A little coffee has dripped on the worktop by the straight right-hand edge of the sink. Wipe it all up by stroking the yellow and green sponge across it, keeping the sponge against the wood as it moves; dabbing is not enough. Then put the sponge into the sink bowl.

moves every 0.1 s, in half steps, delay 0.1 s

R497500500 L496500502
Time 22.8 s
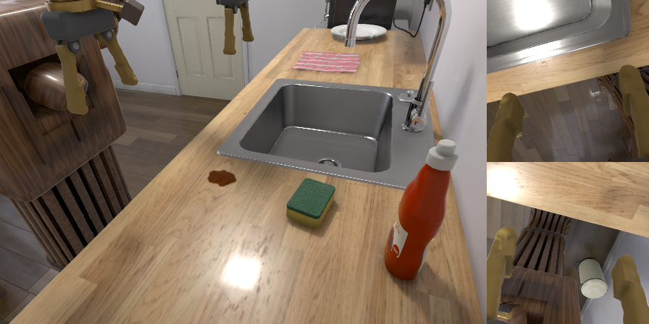C535 R443544366500600500461500408100e387478314 L496548442500600500461500408100e443475499

R494498497 L497500497
R493498490 L501506487499500499500
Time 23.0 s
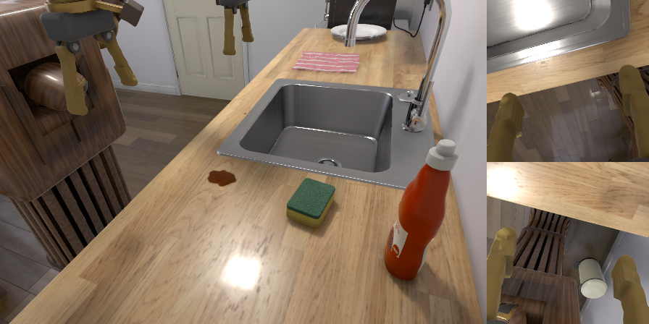C535 R443544366500600500461500408100e387478314 L496548442500600500461500408100e443475499

R485498475 L506516465497502494500
R478498457 L514528439494504489500
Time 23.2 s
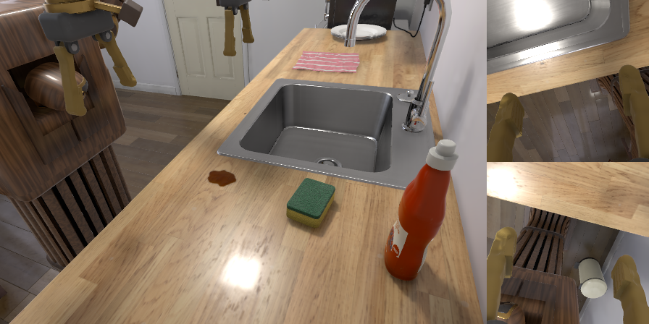C535 R442544365500600500461500408100e386479313 L497549440501600499461500408100e444475498

R471498444 L521540415493506485500
R468498436 L526548398491506483500
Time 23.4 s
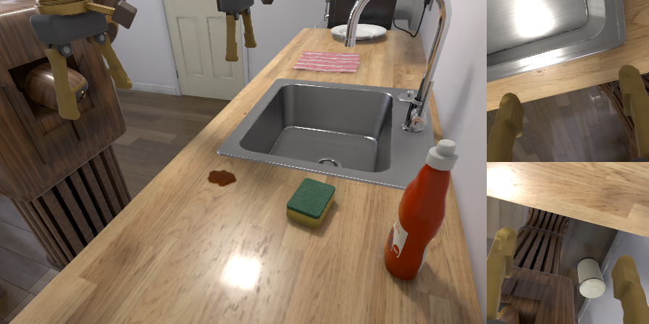C535 R440544360500600500461500408100e383480309 L499552434504600498459500409100e446475493

R472498443 L527554388490506482500
R478498457 L529556383488508480500e560536388
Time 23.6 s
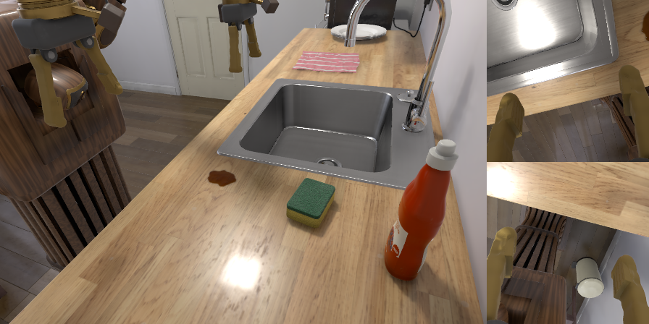C535 R438544355500600500461500408100e379481305 L502556425509600495458500409100e449475486

R485500475 L529556381488508480500e557544388
L530556382488508480500e554550386
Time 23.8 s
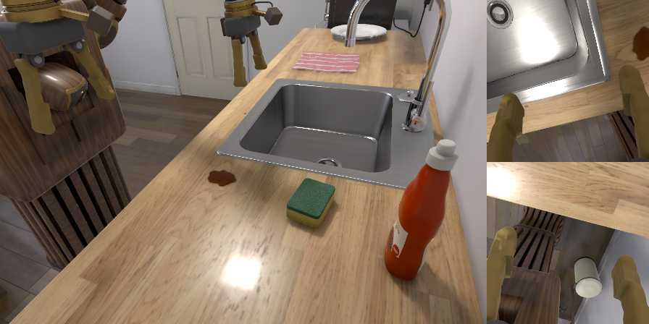C535 R437544352500600500461500408100e377482303 L504561415514599492456499410100e452477478

R494498497 L529556381488508480500e549554383
L529556381490508479500e544560382
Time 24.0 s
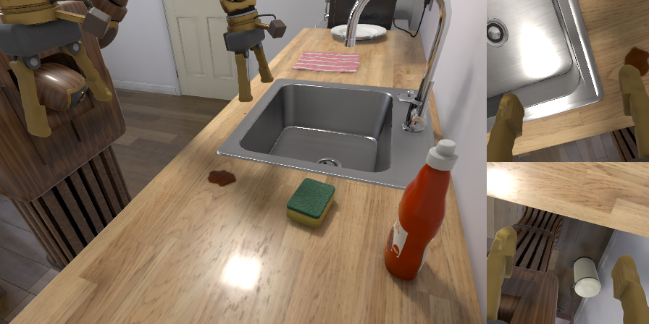C535 R437544351500600500461500408100e376482303 L507566405519598489454499411100e455479470

R496498502 L527556379488508478500
L527556379487508479500
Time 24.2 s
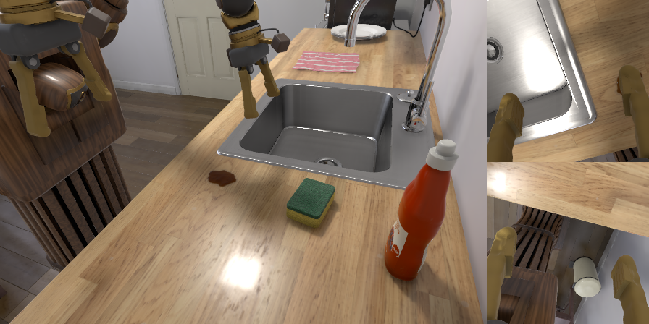C535 R437544351500600500461500408100e376482303 L510571396524596487452500412100e456482462

L529556381487508479500
L529556381488508480500
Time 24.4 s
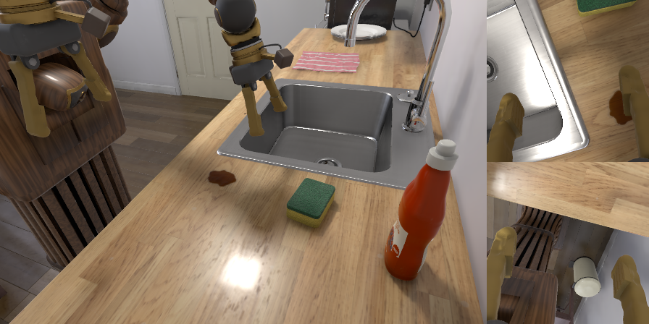C535 R437544351500600500461500408100e376482303 L512574388527595484451499413100e457483457

L527552385488508480500
L523548392490508482500
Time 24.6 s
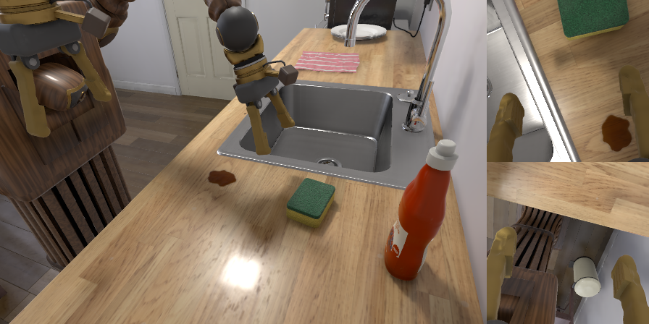C535 R437544351500600500461500408100e376482303 L515579378532593481449500414100e458488449

L518538412491506483500
L510528435493504487500
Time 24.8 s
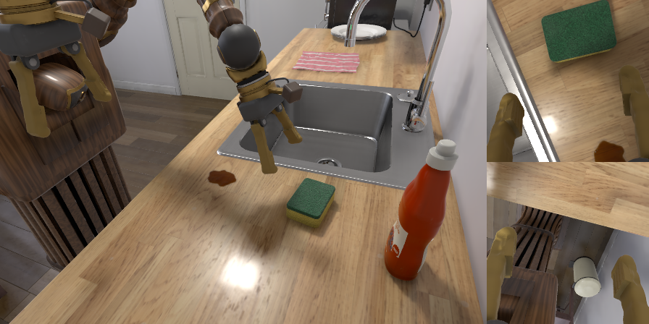C535 R437544351500600500461500408100e376482303 L517583370535591478447500415100e459493441

L503516462
hold
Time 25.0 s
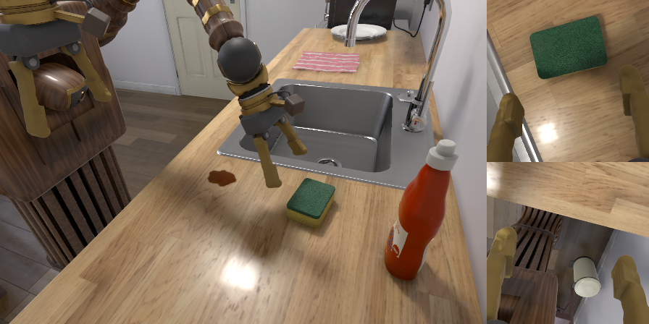C535 R437544351500600500461500408100e376482303 L519586364538589475446500416100e458498434

L497500494
hold
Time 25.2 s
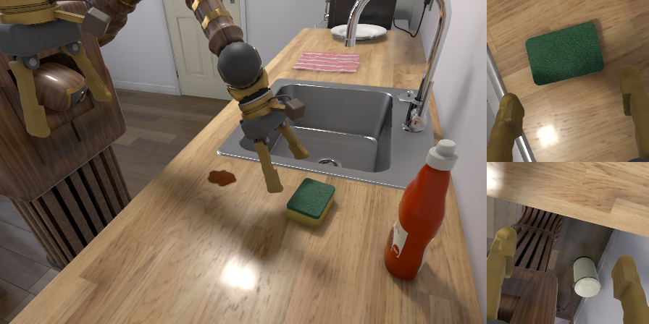C535 R437544351500600500461500408100e376482303 L519586363539589475446500416100e458498434

hold
hold
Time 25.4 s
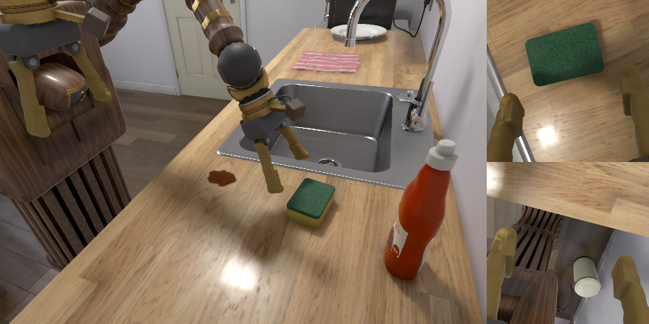C535 R437544351500600500461500408100e376482303 L519586363539589475446500416100e458498434

hold
hold
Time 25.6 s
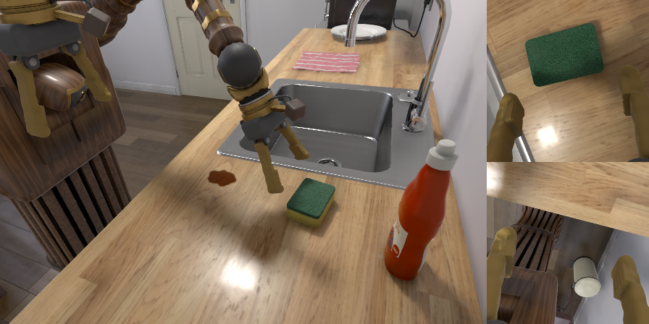C535 R437544351500600500461500408100e376482303 L519586363539589475446500416100e458498434

R494496503 L494496503
hold
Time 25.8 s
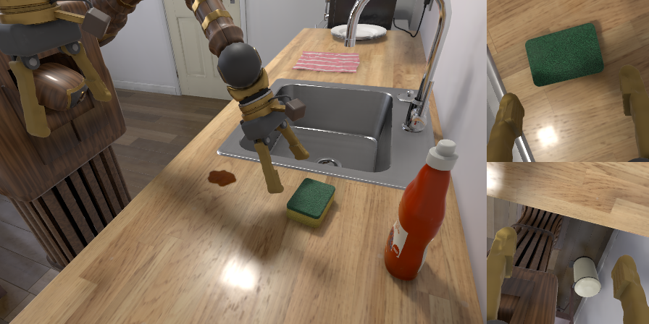C535 R437544351500600500461500408100e376482303 L519586363539589475446500416100e458498434

hold
R496498504 L493496502
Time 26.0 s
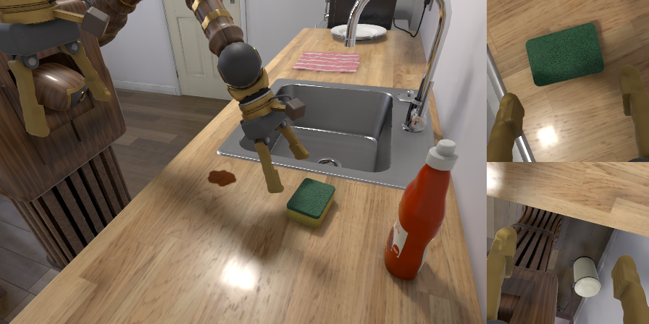C535 R436544351500600500461500408100e376482303 L519586363539589475446500416100e458498434

L493496502
hold
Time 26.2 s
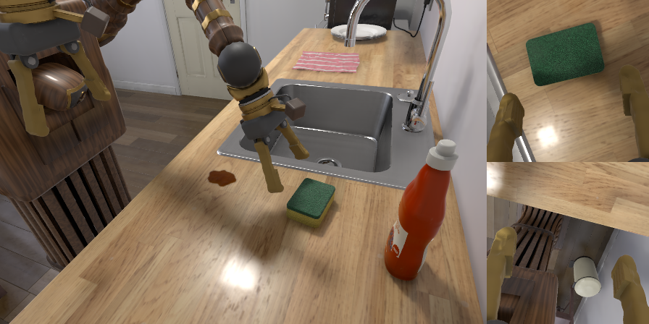C535 R436544351500600500461500408100e376482303 L519586363539589475446500416100e458498434

hold
L503502497
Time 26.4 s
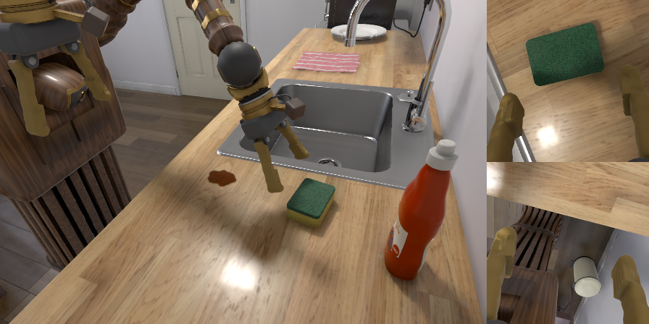C535 R436544352500600500461500408100e376482303 L519586363539589475446500416100e458498434

L513510490500502497500
L529524478
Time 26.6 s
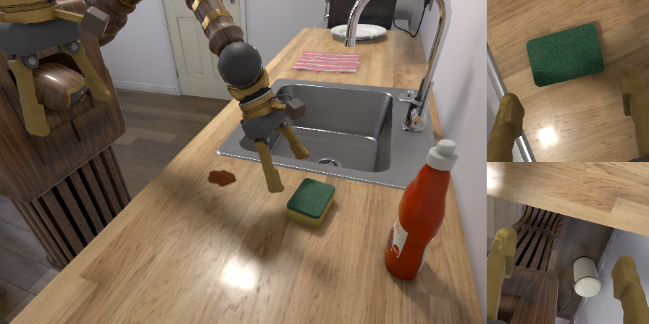C535 R436544352500600500461500408100e376482303 L520587362539589475446500416100e458499433

L540536472
L540546472
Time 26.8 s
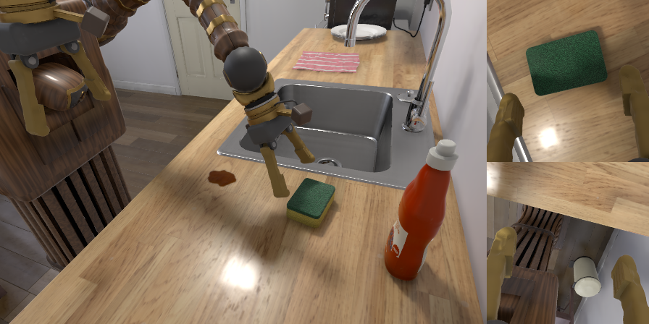C535 R436544352500600500461500408100e376482303 L524589360539588475445500416100e460505431

L532548481499500499500
L517544488
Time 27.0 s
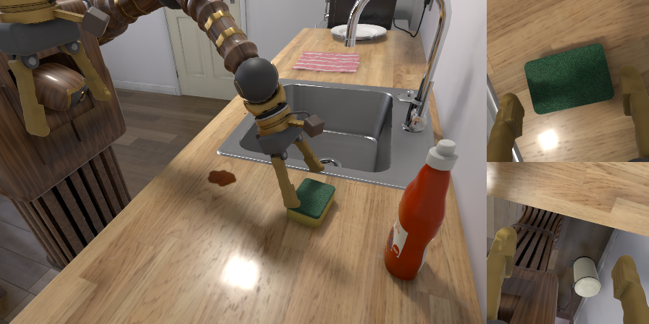C535 R436544351500600500461500408100e376482303 L527594357539589475445500416100e461512429

L507534496
L499520499
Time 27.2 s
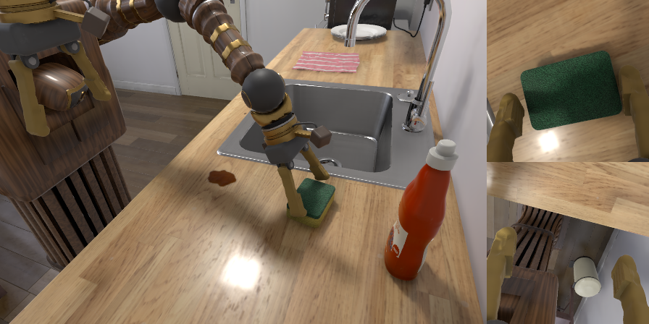C535 R436544352500600500461500408100e376482303 L529597357539589475445500416100e462517428

hold
hold
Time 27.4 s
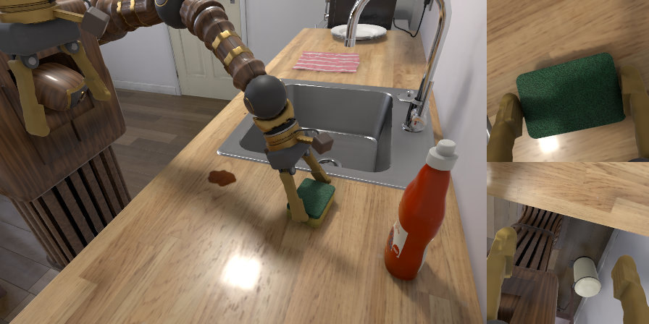C535 R436544351500600500461500408100e376482303 L530599356539588474445500416100e462518427

hold
hold
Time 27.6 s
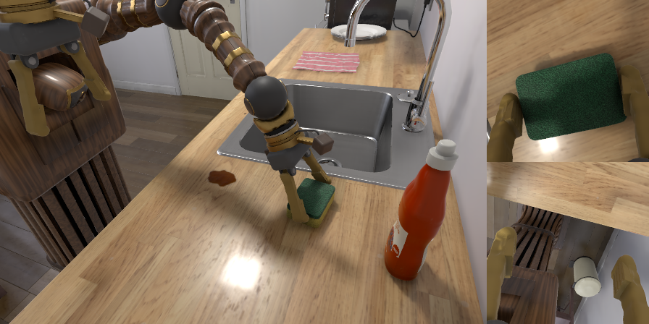C535 R436544352500600500461500408100e376482303 L530599356539588474445500416100e462518427

L490496504500500497479
hold
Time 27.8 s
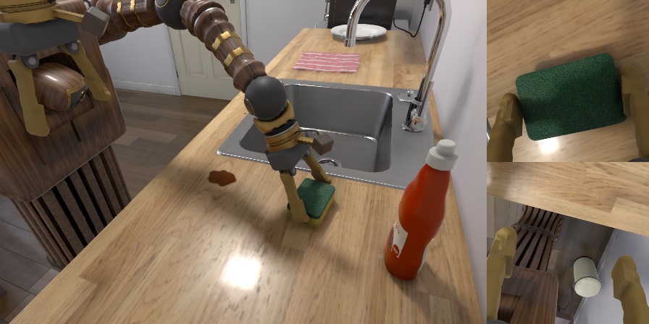C535 R436544352500600500461500408100e376482303 L530599356539588474445500416100e462518427

L490496504
hold
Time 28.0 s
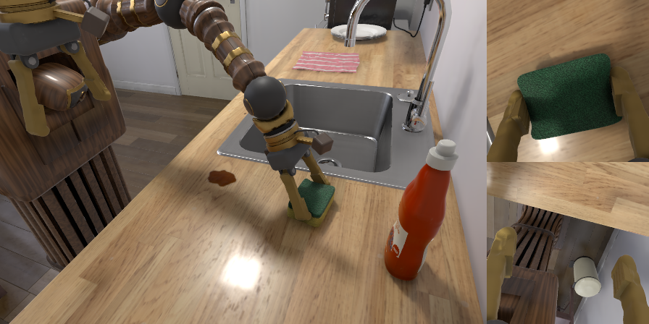C535 R436544352500600500461500408100e376482303 L530599356540588474446500416080e462518427

L490498504500500500497
hold
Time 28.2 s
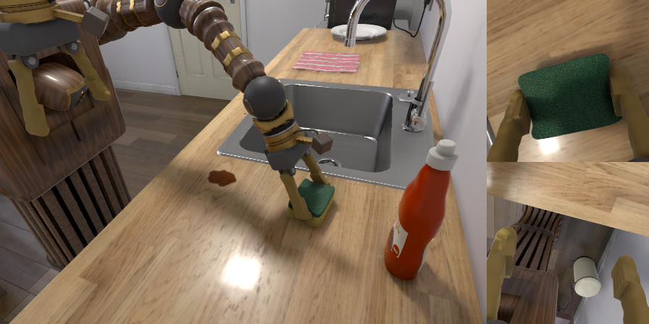C535 R436544352500600500461500408100e376482303 L530599356540588474446500416078e462518427

L489492506
L486482506500498500500
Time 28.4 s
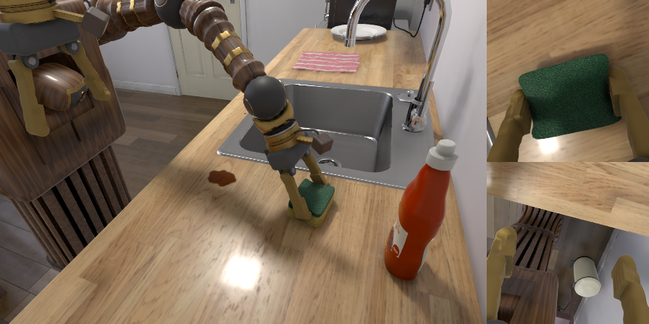C535 R436544352500600500461500408100e376482303 L529599356540588474446500416078e462518427

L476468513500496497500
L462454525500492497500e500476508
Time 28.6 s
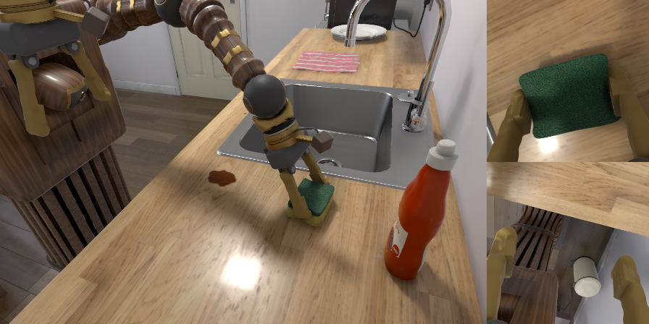C535 R436544351500600500461500408100e376482303 L529597357540588475447500415078e461516428

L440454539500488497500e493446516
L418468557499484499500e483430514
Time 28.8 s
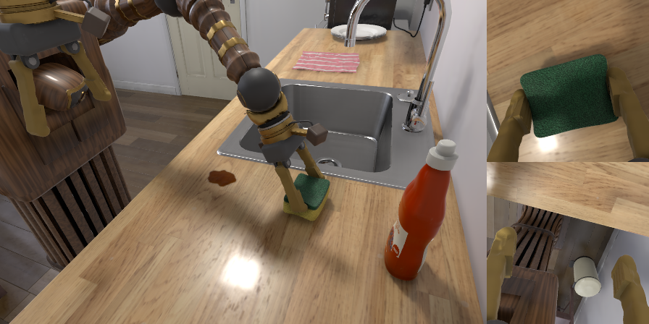C535 R436544351500600500461500408100e376482303 L526594359541588476448500414079e461512428

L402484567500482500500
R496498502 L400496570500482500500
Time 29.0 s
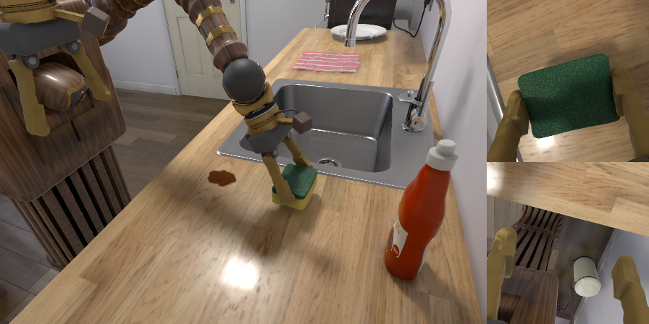C535 R436544352500600500461500408100e376482303 L520592363542588477452500412085e459503430

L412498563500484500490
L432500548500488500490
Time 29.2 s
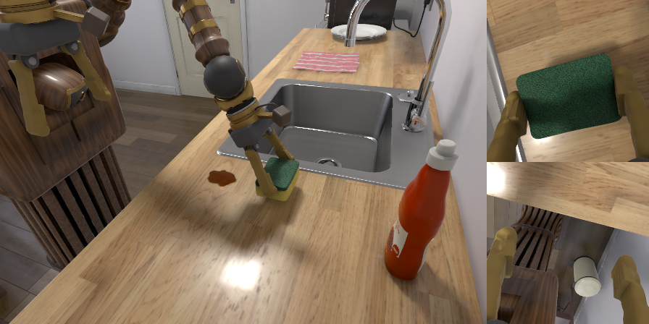C535 R436544351500600500461500408100e376482303 L511591370544588480458500409090e450491429

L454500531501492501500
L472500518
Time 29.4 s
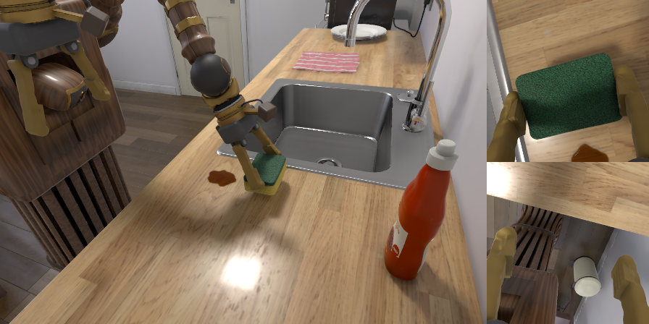C535 R436544351500600500461500408100e376482303 L507591373544588481461500408092e446488427

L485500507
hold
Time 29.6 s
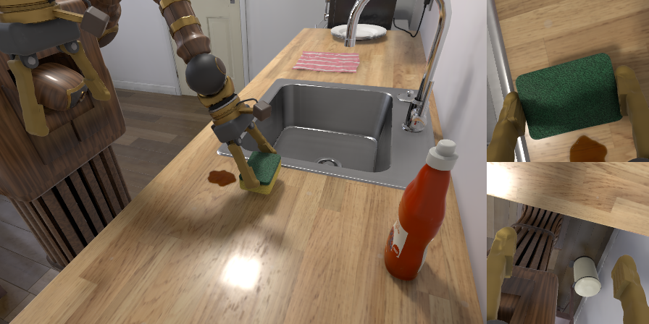C535 R436544351500600500461500408100e376482303 L506592374544588482461500408093e445487427

hold
hold
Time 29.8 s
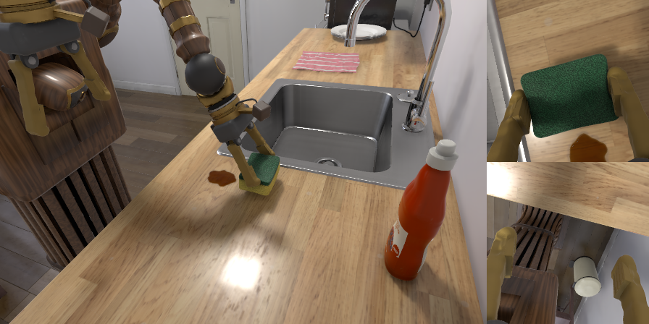C535 R436544351500600500461500408100e376482303 L506592374544588482462500408079e445487427

hold
hold
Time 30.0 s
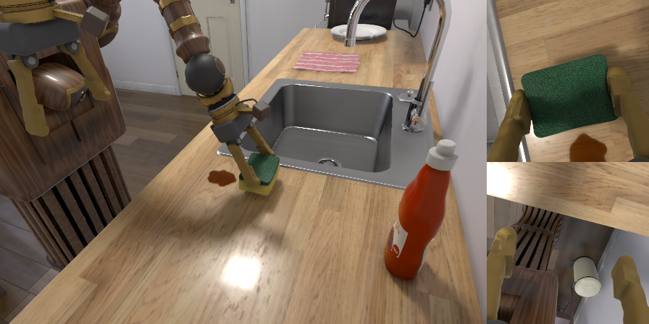C535 R436544351500600500461500408100e376482303 L506592374544588482462500408079e445487427

hold
hold
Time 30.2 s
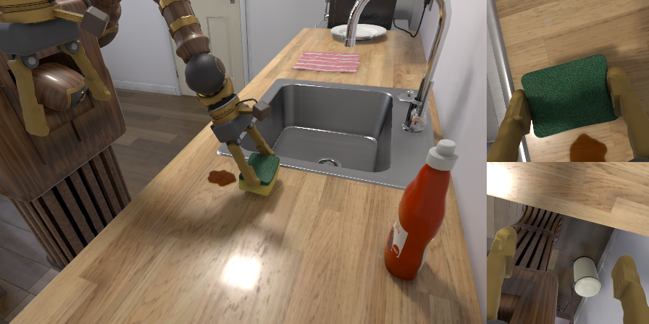C535 R436544351500600500461500408100e376482303 L506592374544588482462500408079e445487427

hold
hold
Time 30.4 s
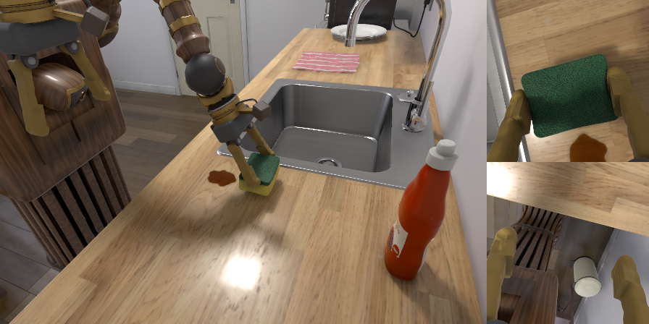C535 R436544351500600500461500408100e376482303 L506592374544588482462500408079e445487427

L492498500e540534516
Le554538530
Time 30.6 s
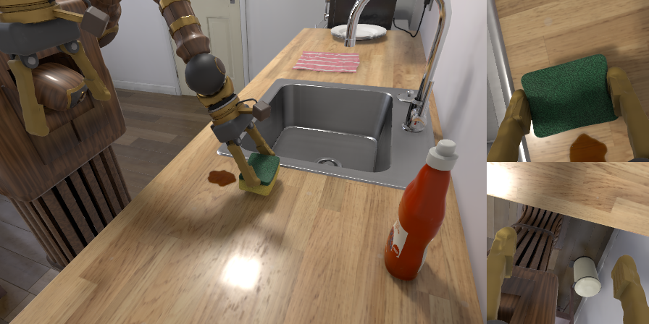C535 R436544351500600500461500408100e376482303 L506592374544588482461500408079e446487427

Le566544544
L496500502e575552552
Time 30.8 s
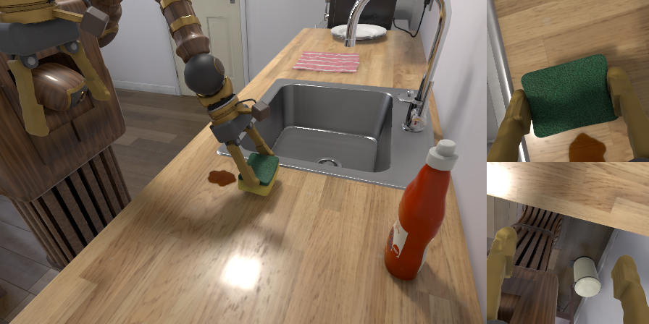C535 R436544351500600500461500408100e376482303 L505592374544588482461500408079e447487428

Le578560555
L494504503e569562547
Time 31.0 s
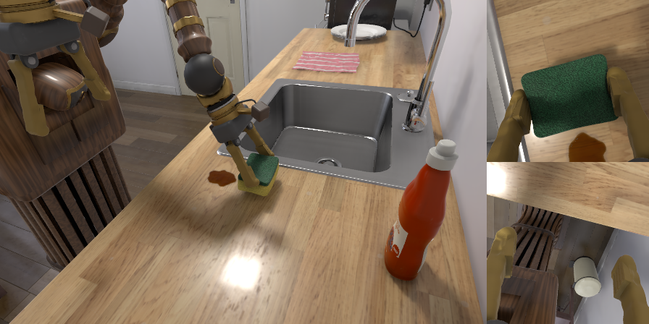C535 R436544351500600500461500408100e376482303 L505592374543588482461500408079e453490434

L490514504e550556526
L483528509e533550504
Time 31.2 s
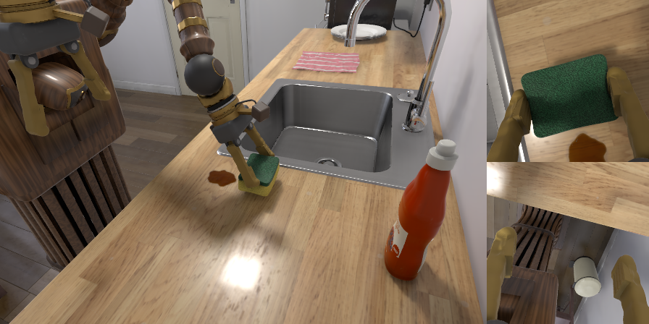C535 R436544352500600500461500408100e376482303 L505593374544588482461500408079e456492438

L473540510e520544485
L461542515e511536480
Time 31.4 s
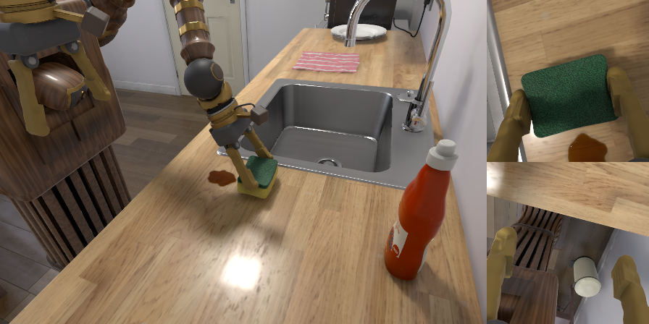C535 R436544352500600500461500408100e376482303 L504595375544588482461500408079e457493438

L445530522e501518482
L431516528e495504487
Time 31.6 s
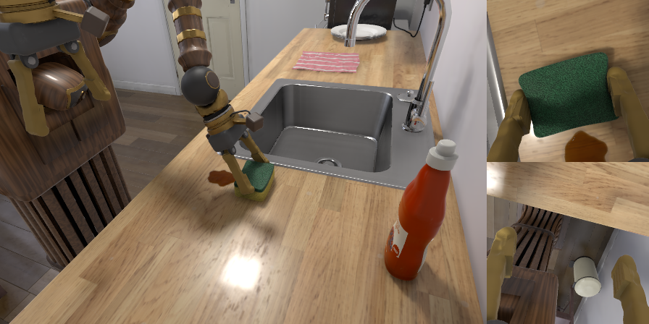C535 R436544351500600500461500408100e376482303 L501599376544588482461500408079e456493436

L421508533
L419506536
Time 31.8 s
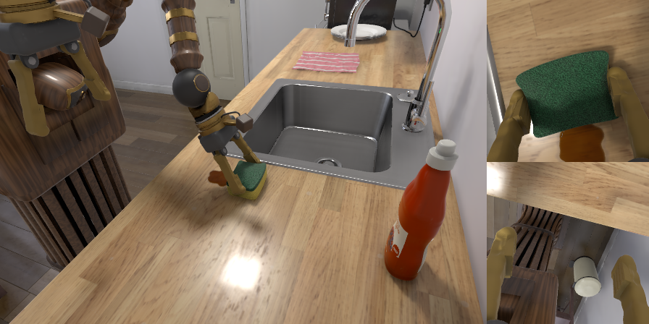C535 R436544351500600500461500408100e376482303 L495599378544588481461500408079e454490435

L417506537
L417506537
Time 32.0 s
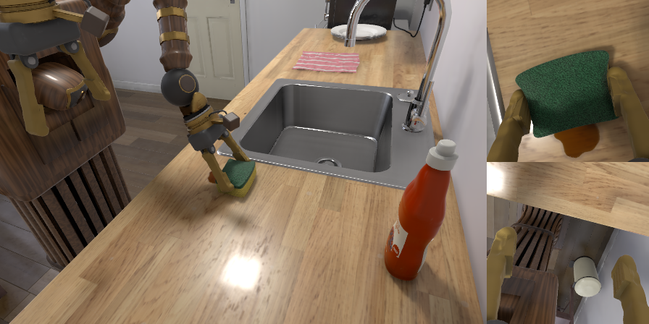C535 R436544351500600500461500408100e376482303 L489599380544588481461500408079e452488435

L417506537
L422504536
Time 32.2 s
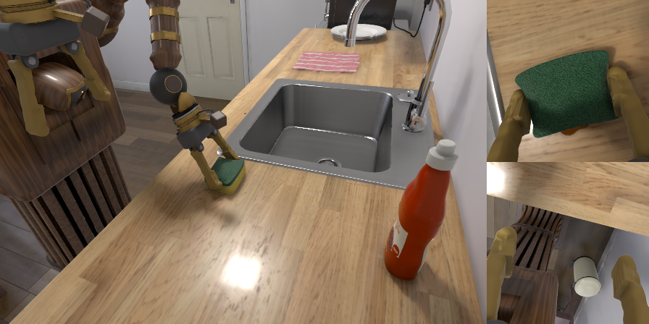C535 R436544351500600500461500408100e376482303 L483599383544588481461500408079e451486436

L434504534
L455504526
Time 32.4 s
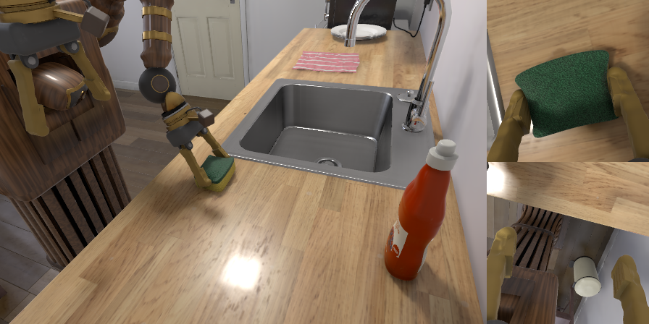C535 R436544351500600500461500408100e376482303 L478599385544588481461500408079e451485437

L488504513
L518504501
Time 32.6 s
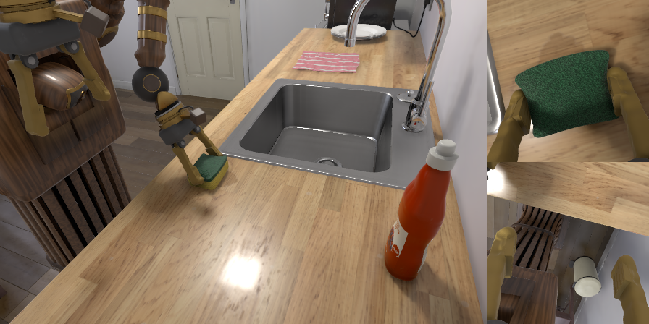C535 R436544351500600500461500408100e376482303 L476599386544588481461500408079e451485437

L545504488
L560504480
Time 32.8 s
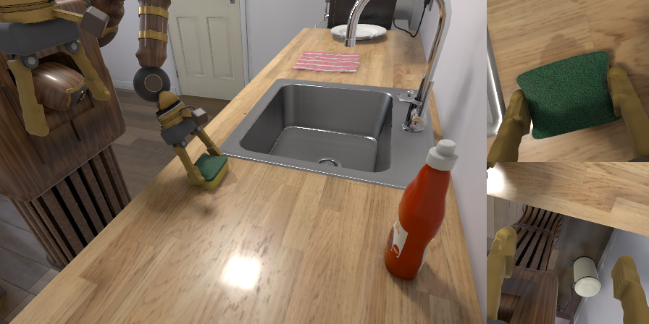C535 R436544352500600500461500408100e376482303 L478599386544588481461500408079e451485437

L570504476
L573502473
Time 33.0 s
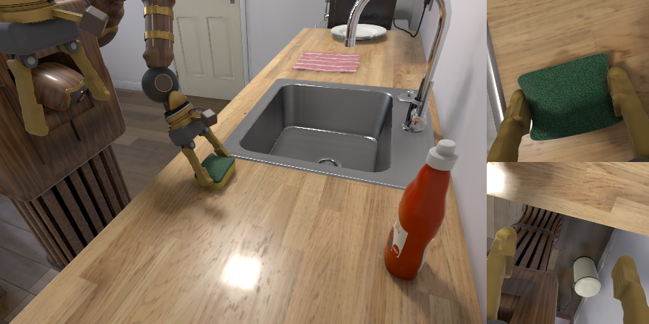C535 R436544352500600500461500408100e376482303 L484599384544588482461500408079e452486436

L573500473
L569486475
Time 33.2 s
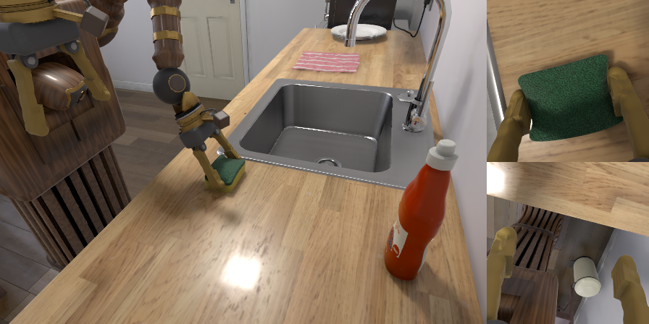C535 R436544352500600500461500408100e376482303 L490599381543588482461500408079e452488435

L565464479
L555448486
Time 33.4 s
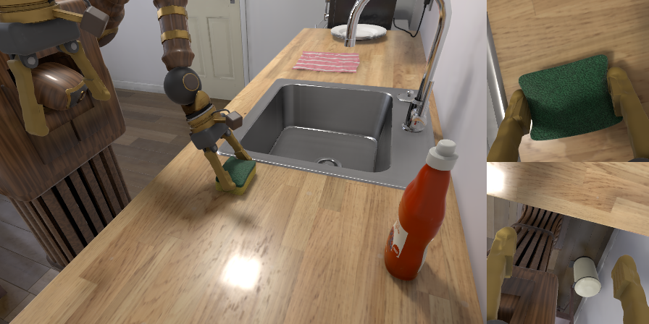C535 R436544351500600500461500408100e376482303 L496598379543588482461500408079e453489435

L541446492
L525458497499500499500
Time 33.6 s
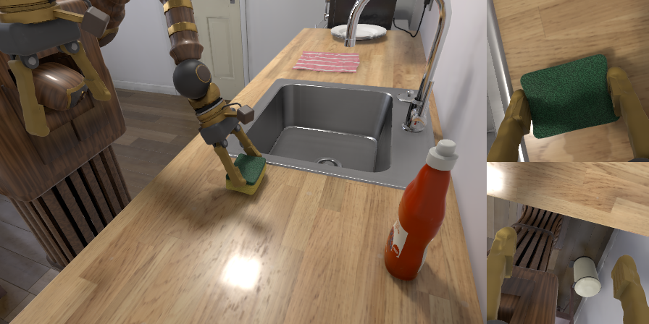C535 R436544351500600500461500408100e376482303 L500594378543588482461500408079e453488436

hold
L503488500
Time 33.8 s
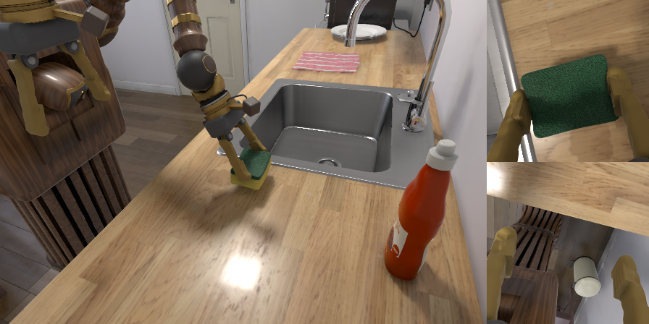C535 R436544352500600500461500408100e376482303 L502591378543588482461500408079e454487439

hold
hold
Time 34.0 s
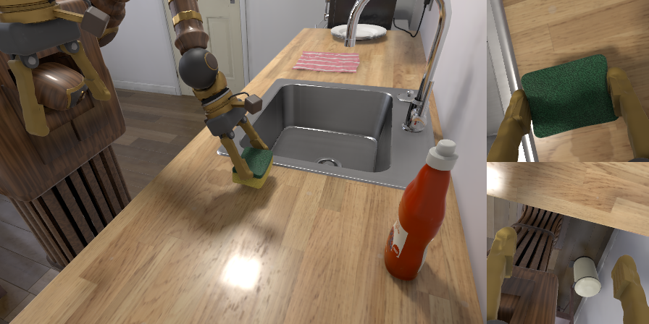C535 R436544351500600500461500408100e376482303 L502590378544588482461500408079e454487439

hold
L503498511
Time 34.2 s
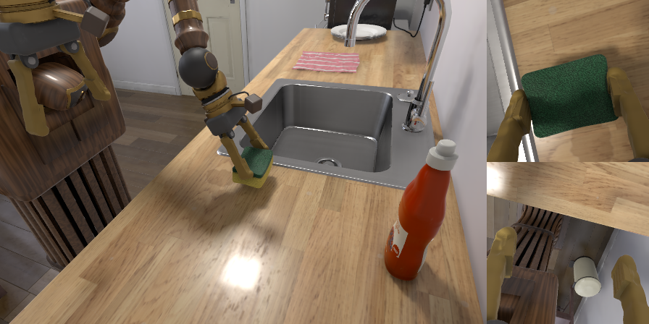C535 R436544351500600500461500408100e376482303 L502590378544588482461500408079e454487439

L516498524500498500500
L538494547500494500500
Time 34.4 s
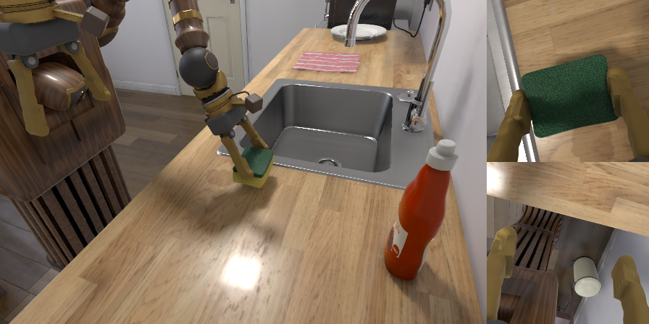C535 R436544351500600500461500408100e376482303 L504590379544588482462500408079e454487440

L558492570500492500500
L574492588500490500500
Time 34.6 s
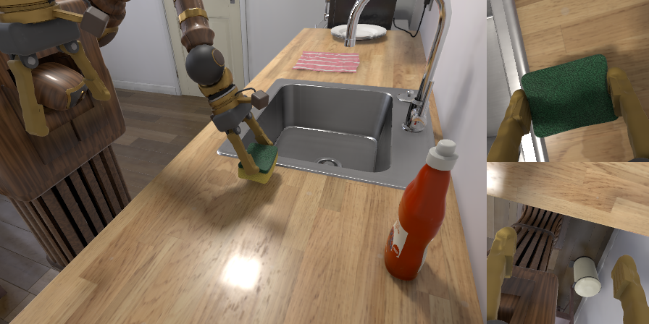C535 R436544351500600500461500408100e376482303 L508589384544588483464500407079e456487444

L585490599500490500500e554544577
L590492603499490499500e555552581
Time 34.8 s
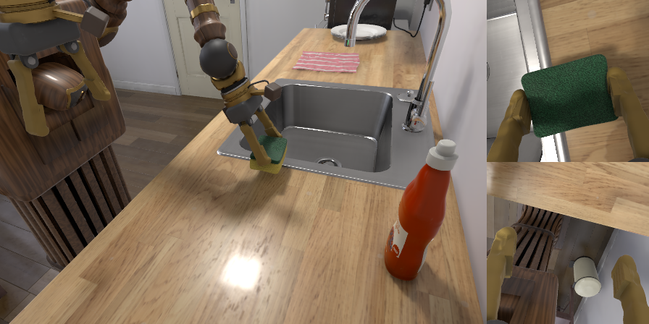C535 R436544351500600500461500408100e376482303 L515589391544588484466500406079e458487450

L593496606500488497500e554558580
L591510607501488499500e551568568
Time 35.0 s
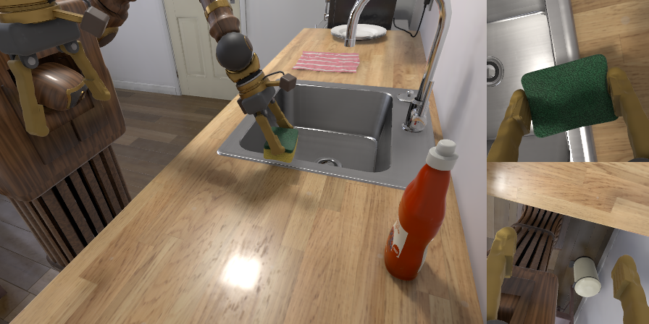C535 R436544352500600500461500408100e376482303 L523588400545588485469499405079e461489457

L588528604501488499500
L581552597501488499500
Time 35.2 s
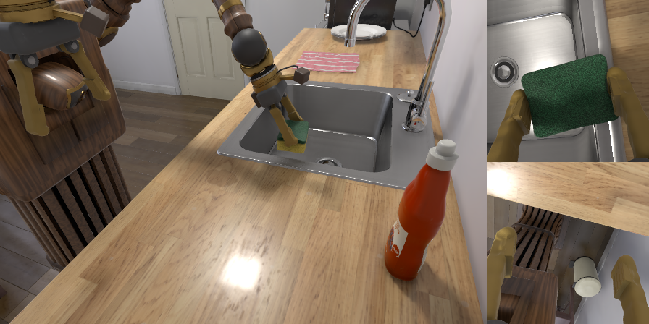C535 R436544352500600500461500408100e376482303 L531590408545588487472500404079e464493463

L572576586501490499500
L557598568501492499500
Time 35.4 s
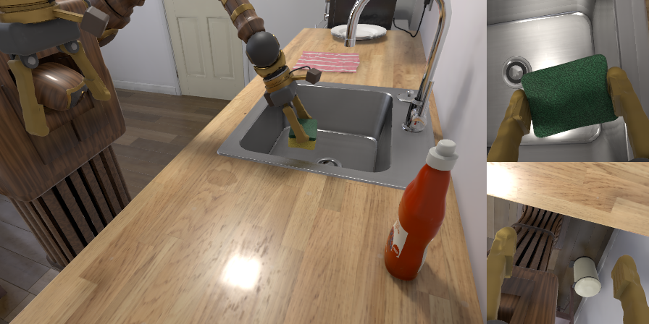C535 R436544352500600500461500408100e376482303 L538595416545588489475500403079e467498466

L539616552500494500500e545628491
L520628531e538632478
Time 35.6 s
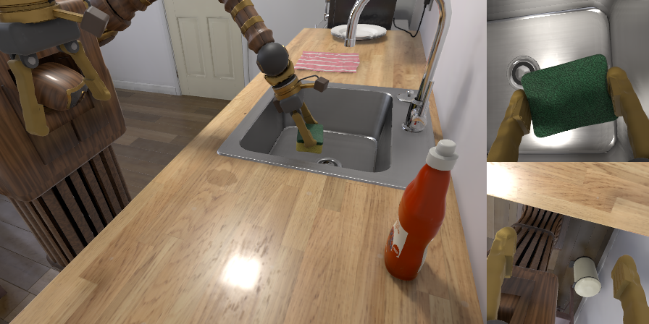C535 R436544352500600500461500408100e376482303 L542604421545589490477500403079e470505466

L505636515e532638467
L496636504e522638460
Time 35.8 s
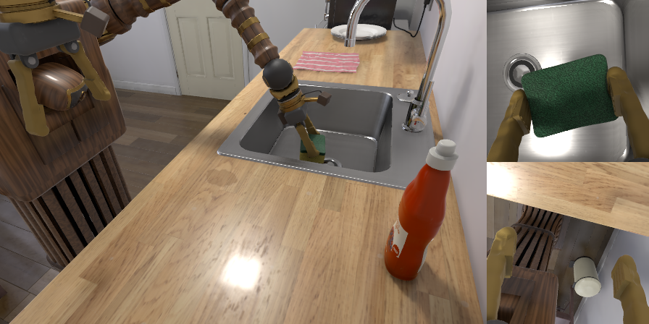C535 R436544352500600500461500408100e376482303 L544616423545589490478500402079e472513465

L490630499e515638459
L487608496e509624464
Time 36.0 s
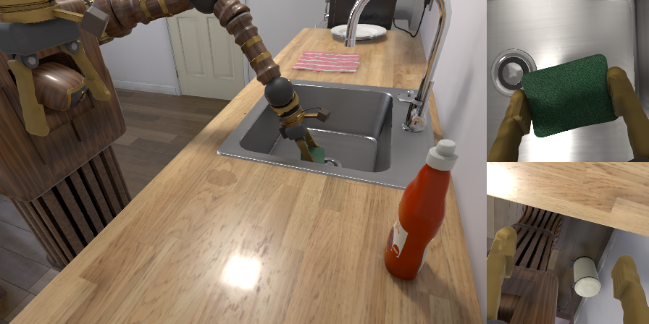C535 R436544351500600500461500408100e376482303 L544627423545589490478500402079e474522461

L484584496e504610473
L484558496
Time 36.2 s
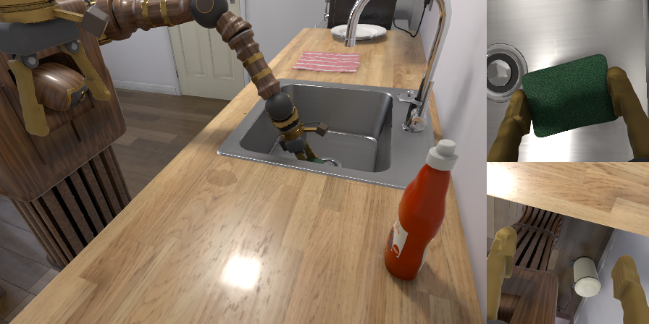C535 R436544352500600500461500408100e376482303 L544635423545589490478500402079e474528459

L486540497
hold
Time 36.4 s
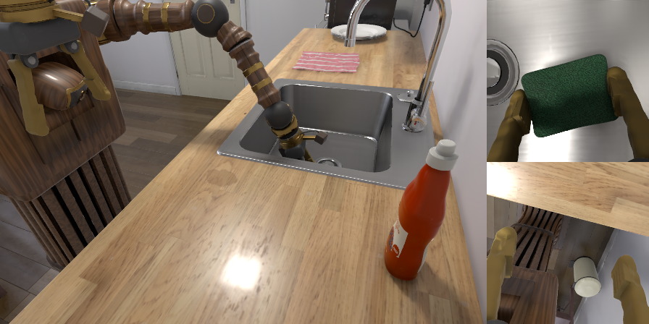C535 R436544351500600500461500408100e376482303 L544639423545589490478500402079e474532458

L486508497
hold
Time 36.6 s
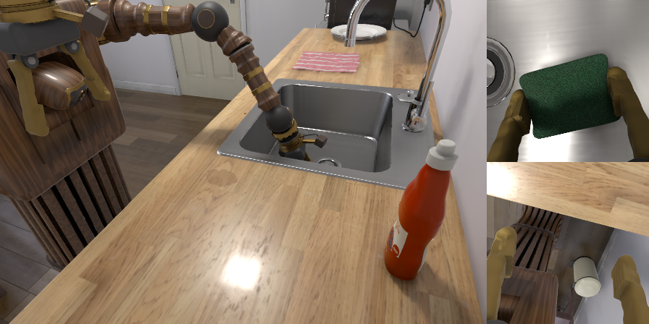C535 R436544351500600500461500408100e376482303 L544640423545589490478500402079e474533458

hold
L486498500
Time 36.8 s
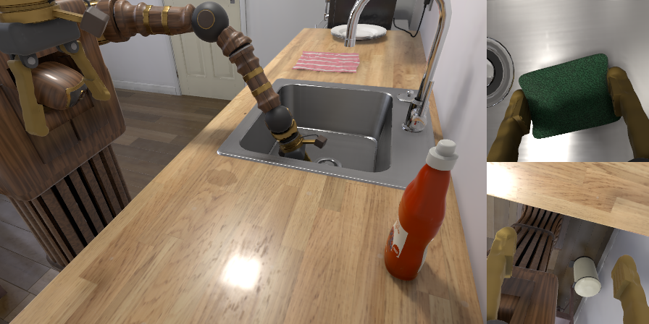C535 R436544351500600500461500408100e376482303 L544641422545589490478500402079e474533457

hold
L486498500501500499521
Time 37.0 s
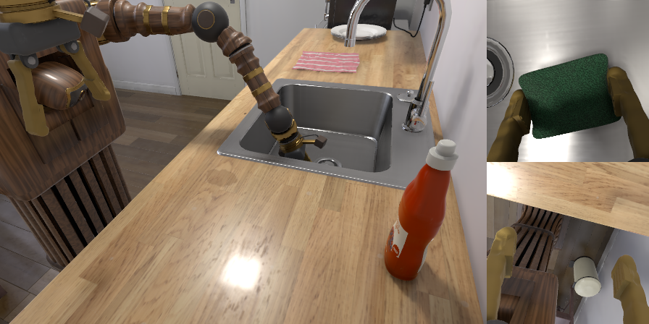C535 R436544351500600500461500408100e376482303 L544641423545589490478500402079e474533457

hold
hold
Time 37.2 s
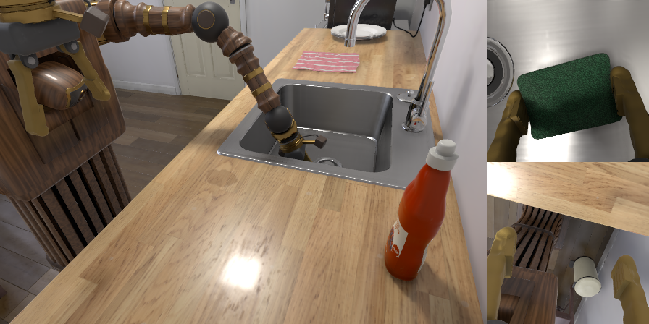C535 R436544351500600500461500408100e376482303 L544641423545589490478500402100e474534457

hold
L487486499
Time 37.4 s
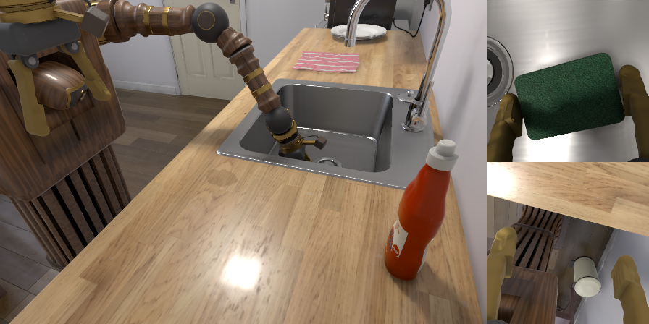C535 R436544351500600500461500408100e376482303 L544641423545589490478500402100e474534457

L487474499
L489452500
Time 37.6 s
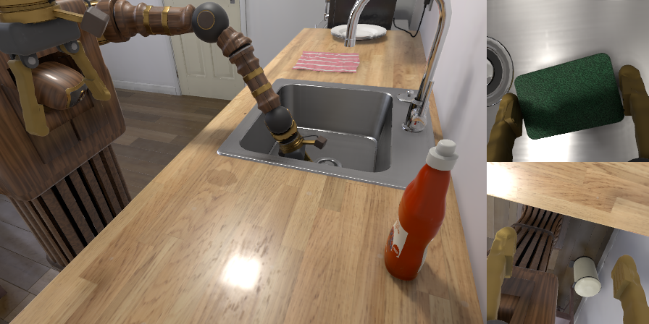C535 R436544351500600500461500408100e376482303 L544640423545589490478500402100e474533457

L489424500
L489396500
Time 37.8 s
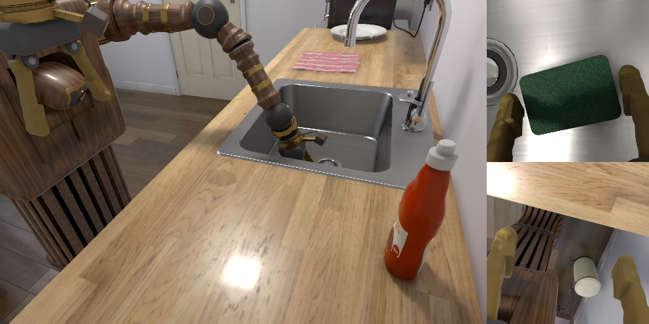C535 R436544351500600500461500408100e376482303 L544635423545589490478500402100e474528458

L490374499e498440531
L484364502e495436540
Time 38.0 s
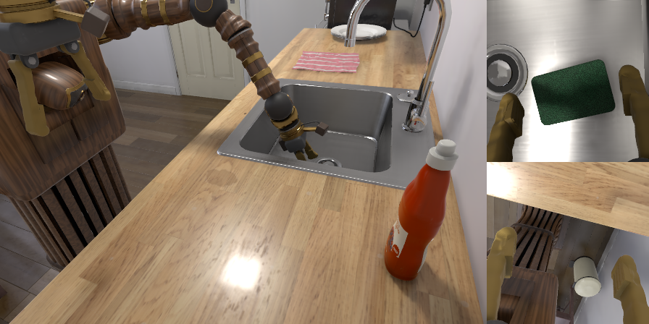C535 R436544351500600500461500408100e376482303 L544626423545589490478500402100e474520460

L477362503500500503500e490438551
L462366508502500513500e490448554
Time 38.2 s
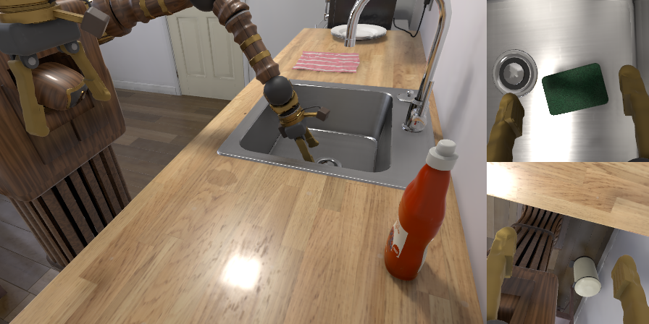C535 R436544351500600500461500408100e376482303 L543615423545589490478500402100e472512464

L444372512506500525500e488460558
L427382516508500535500
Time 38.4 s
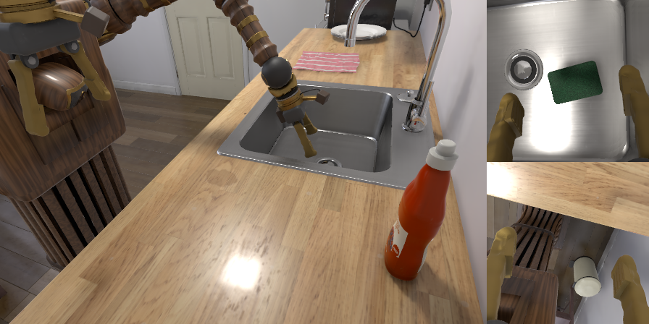C535 R436544351500600500461500408100e376482303 L540604424541591491479500402100e470505470

L420394517508500541500
L427412516508502538500
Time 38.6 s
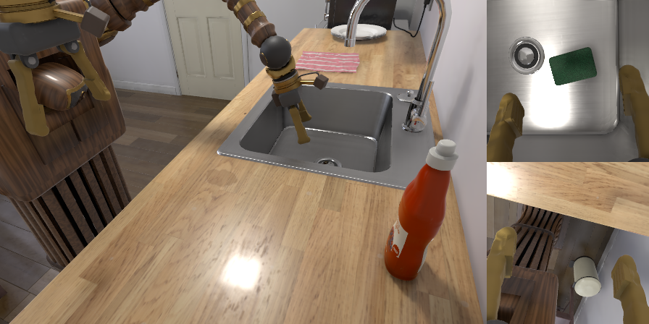C535 R436544352500600500461500408100e376482303 L534595425531595493479500402100e468501476

L442434511506502528500
L462458508505500518500
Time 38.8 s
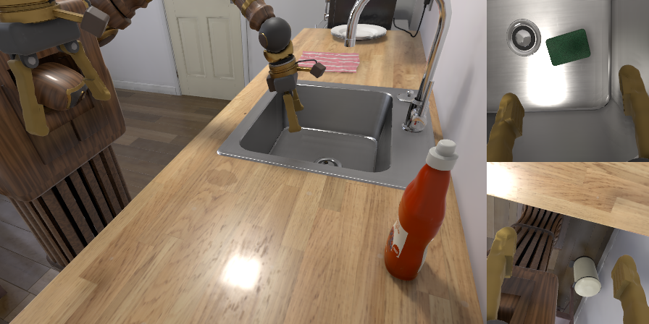C535 R436544352500600500461500408100e376482303 L530590426524597495478500402100e467499477

L479478505503500511500
hold
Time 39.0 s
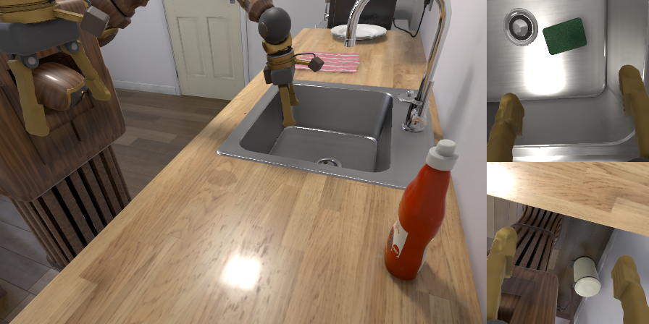C535 R436544351500600500461500408100e376482303 L527587426518598496478500402100e466497479

hold
hold
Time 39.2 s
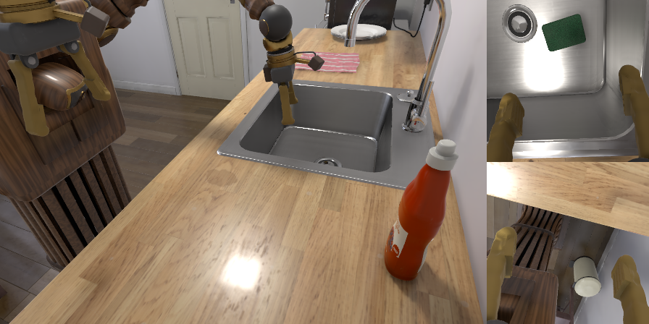C535 R436544351500600500461500408100e376482303 L527587426517598496478500402100e466497479

hold
hold
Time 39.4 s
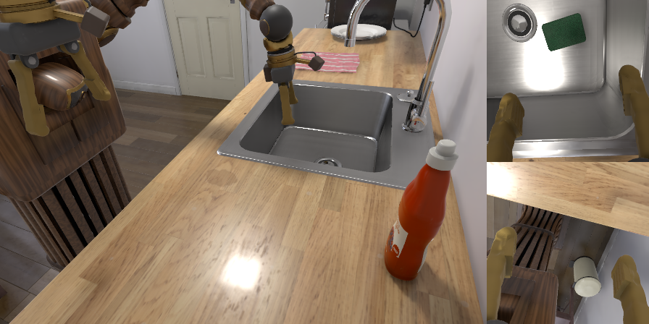C535 R436544351500600500461500408100e376482303 L527587426517599496478500402100e466497479

hold
L497498503
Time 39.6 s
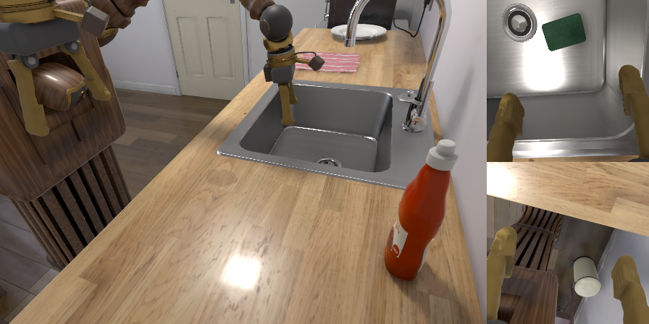C535 R436544351500600500461500408100e376482303 L527587426517599496478500402100e466497479

hold
hold
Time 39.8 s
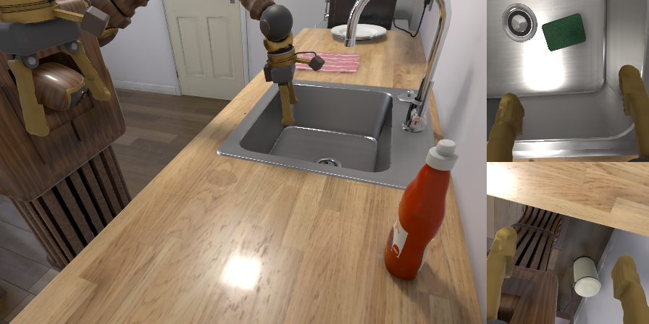C535 R436544351500600500461500408100e376482303 L527587426517599496478500402100e466497479

hold
hold
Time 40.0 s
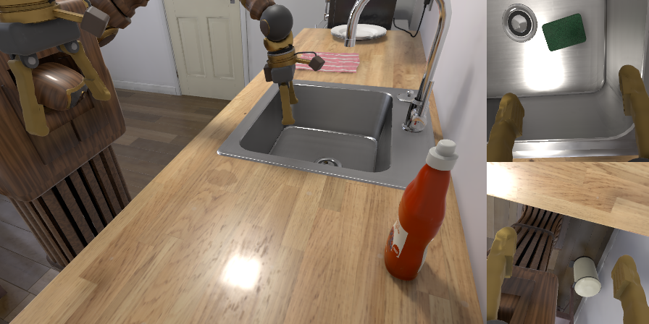C535 R436544351500600500461500408100e376482303 L527587426517599496478500402100e466497479

hold
hold
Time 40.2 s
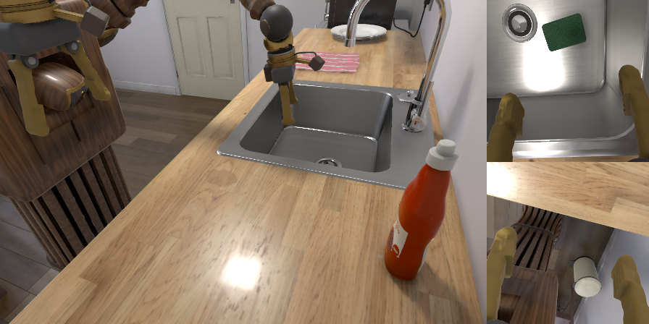C535 R436544351500600500461500408100e376482303 L527587426517599496478500402100e466497479

hold
hold
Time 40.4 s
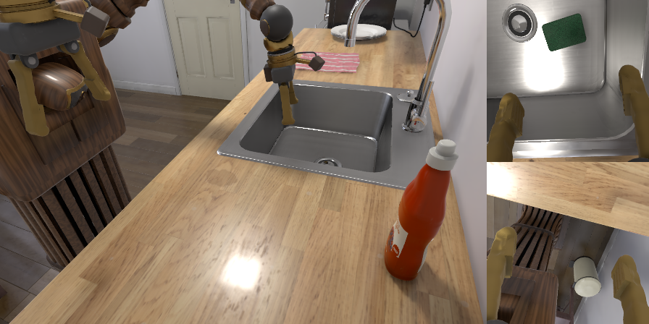C535 R436544351500600500461500408100e376482303 L527587426517599496478500402100e466497479

hold
hold
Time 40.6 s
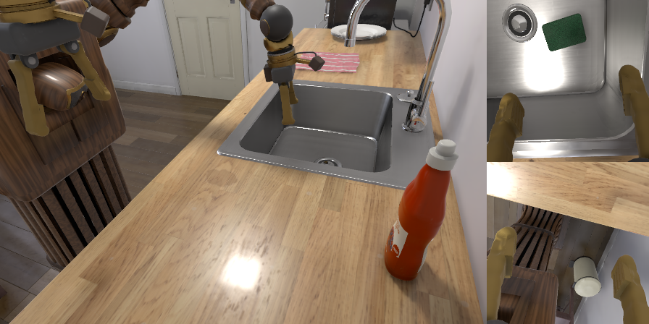C535 R436544351500600500461500408100e376482303 L527587426517599496478500402100e466497479

hold
hold
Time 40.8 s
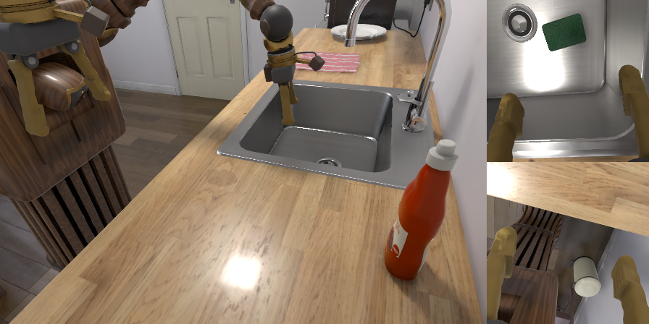C535 R436544351500600500461500408100e376482303 L527587426517599496478500402100e466497479

hold
hold
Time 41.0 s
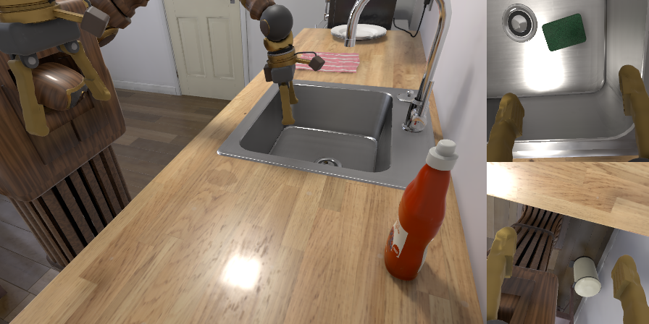C535 R436544351500600500461500408100e376482303 L527587426517598496478500402100e466497479

done
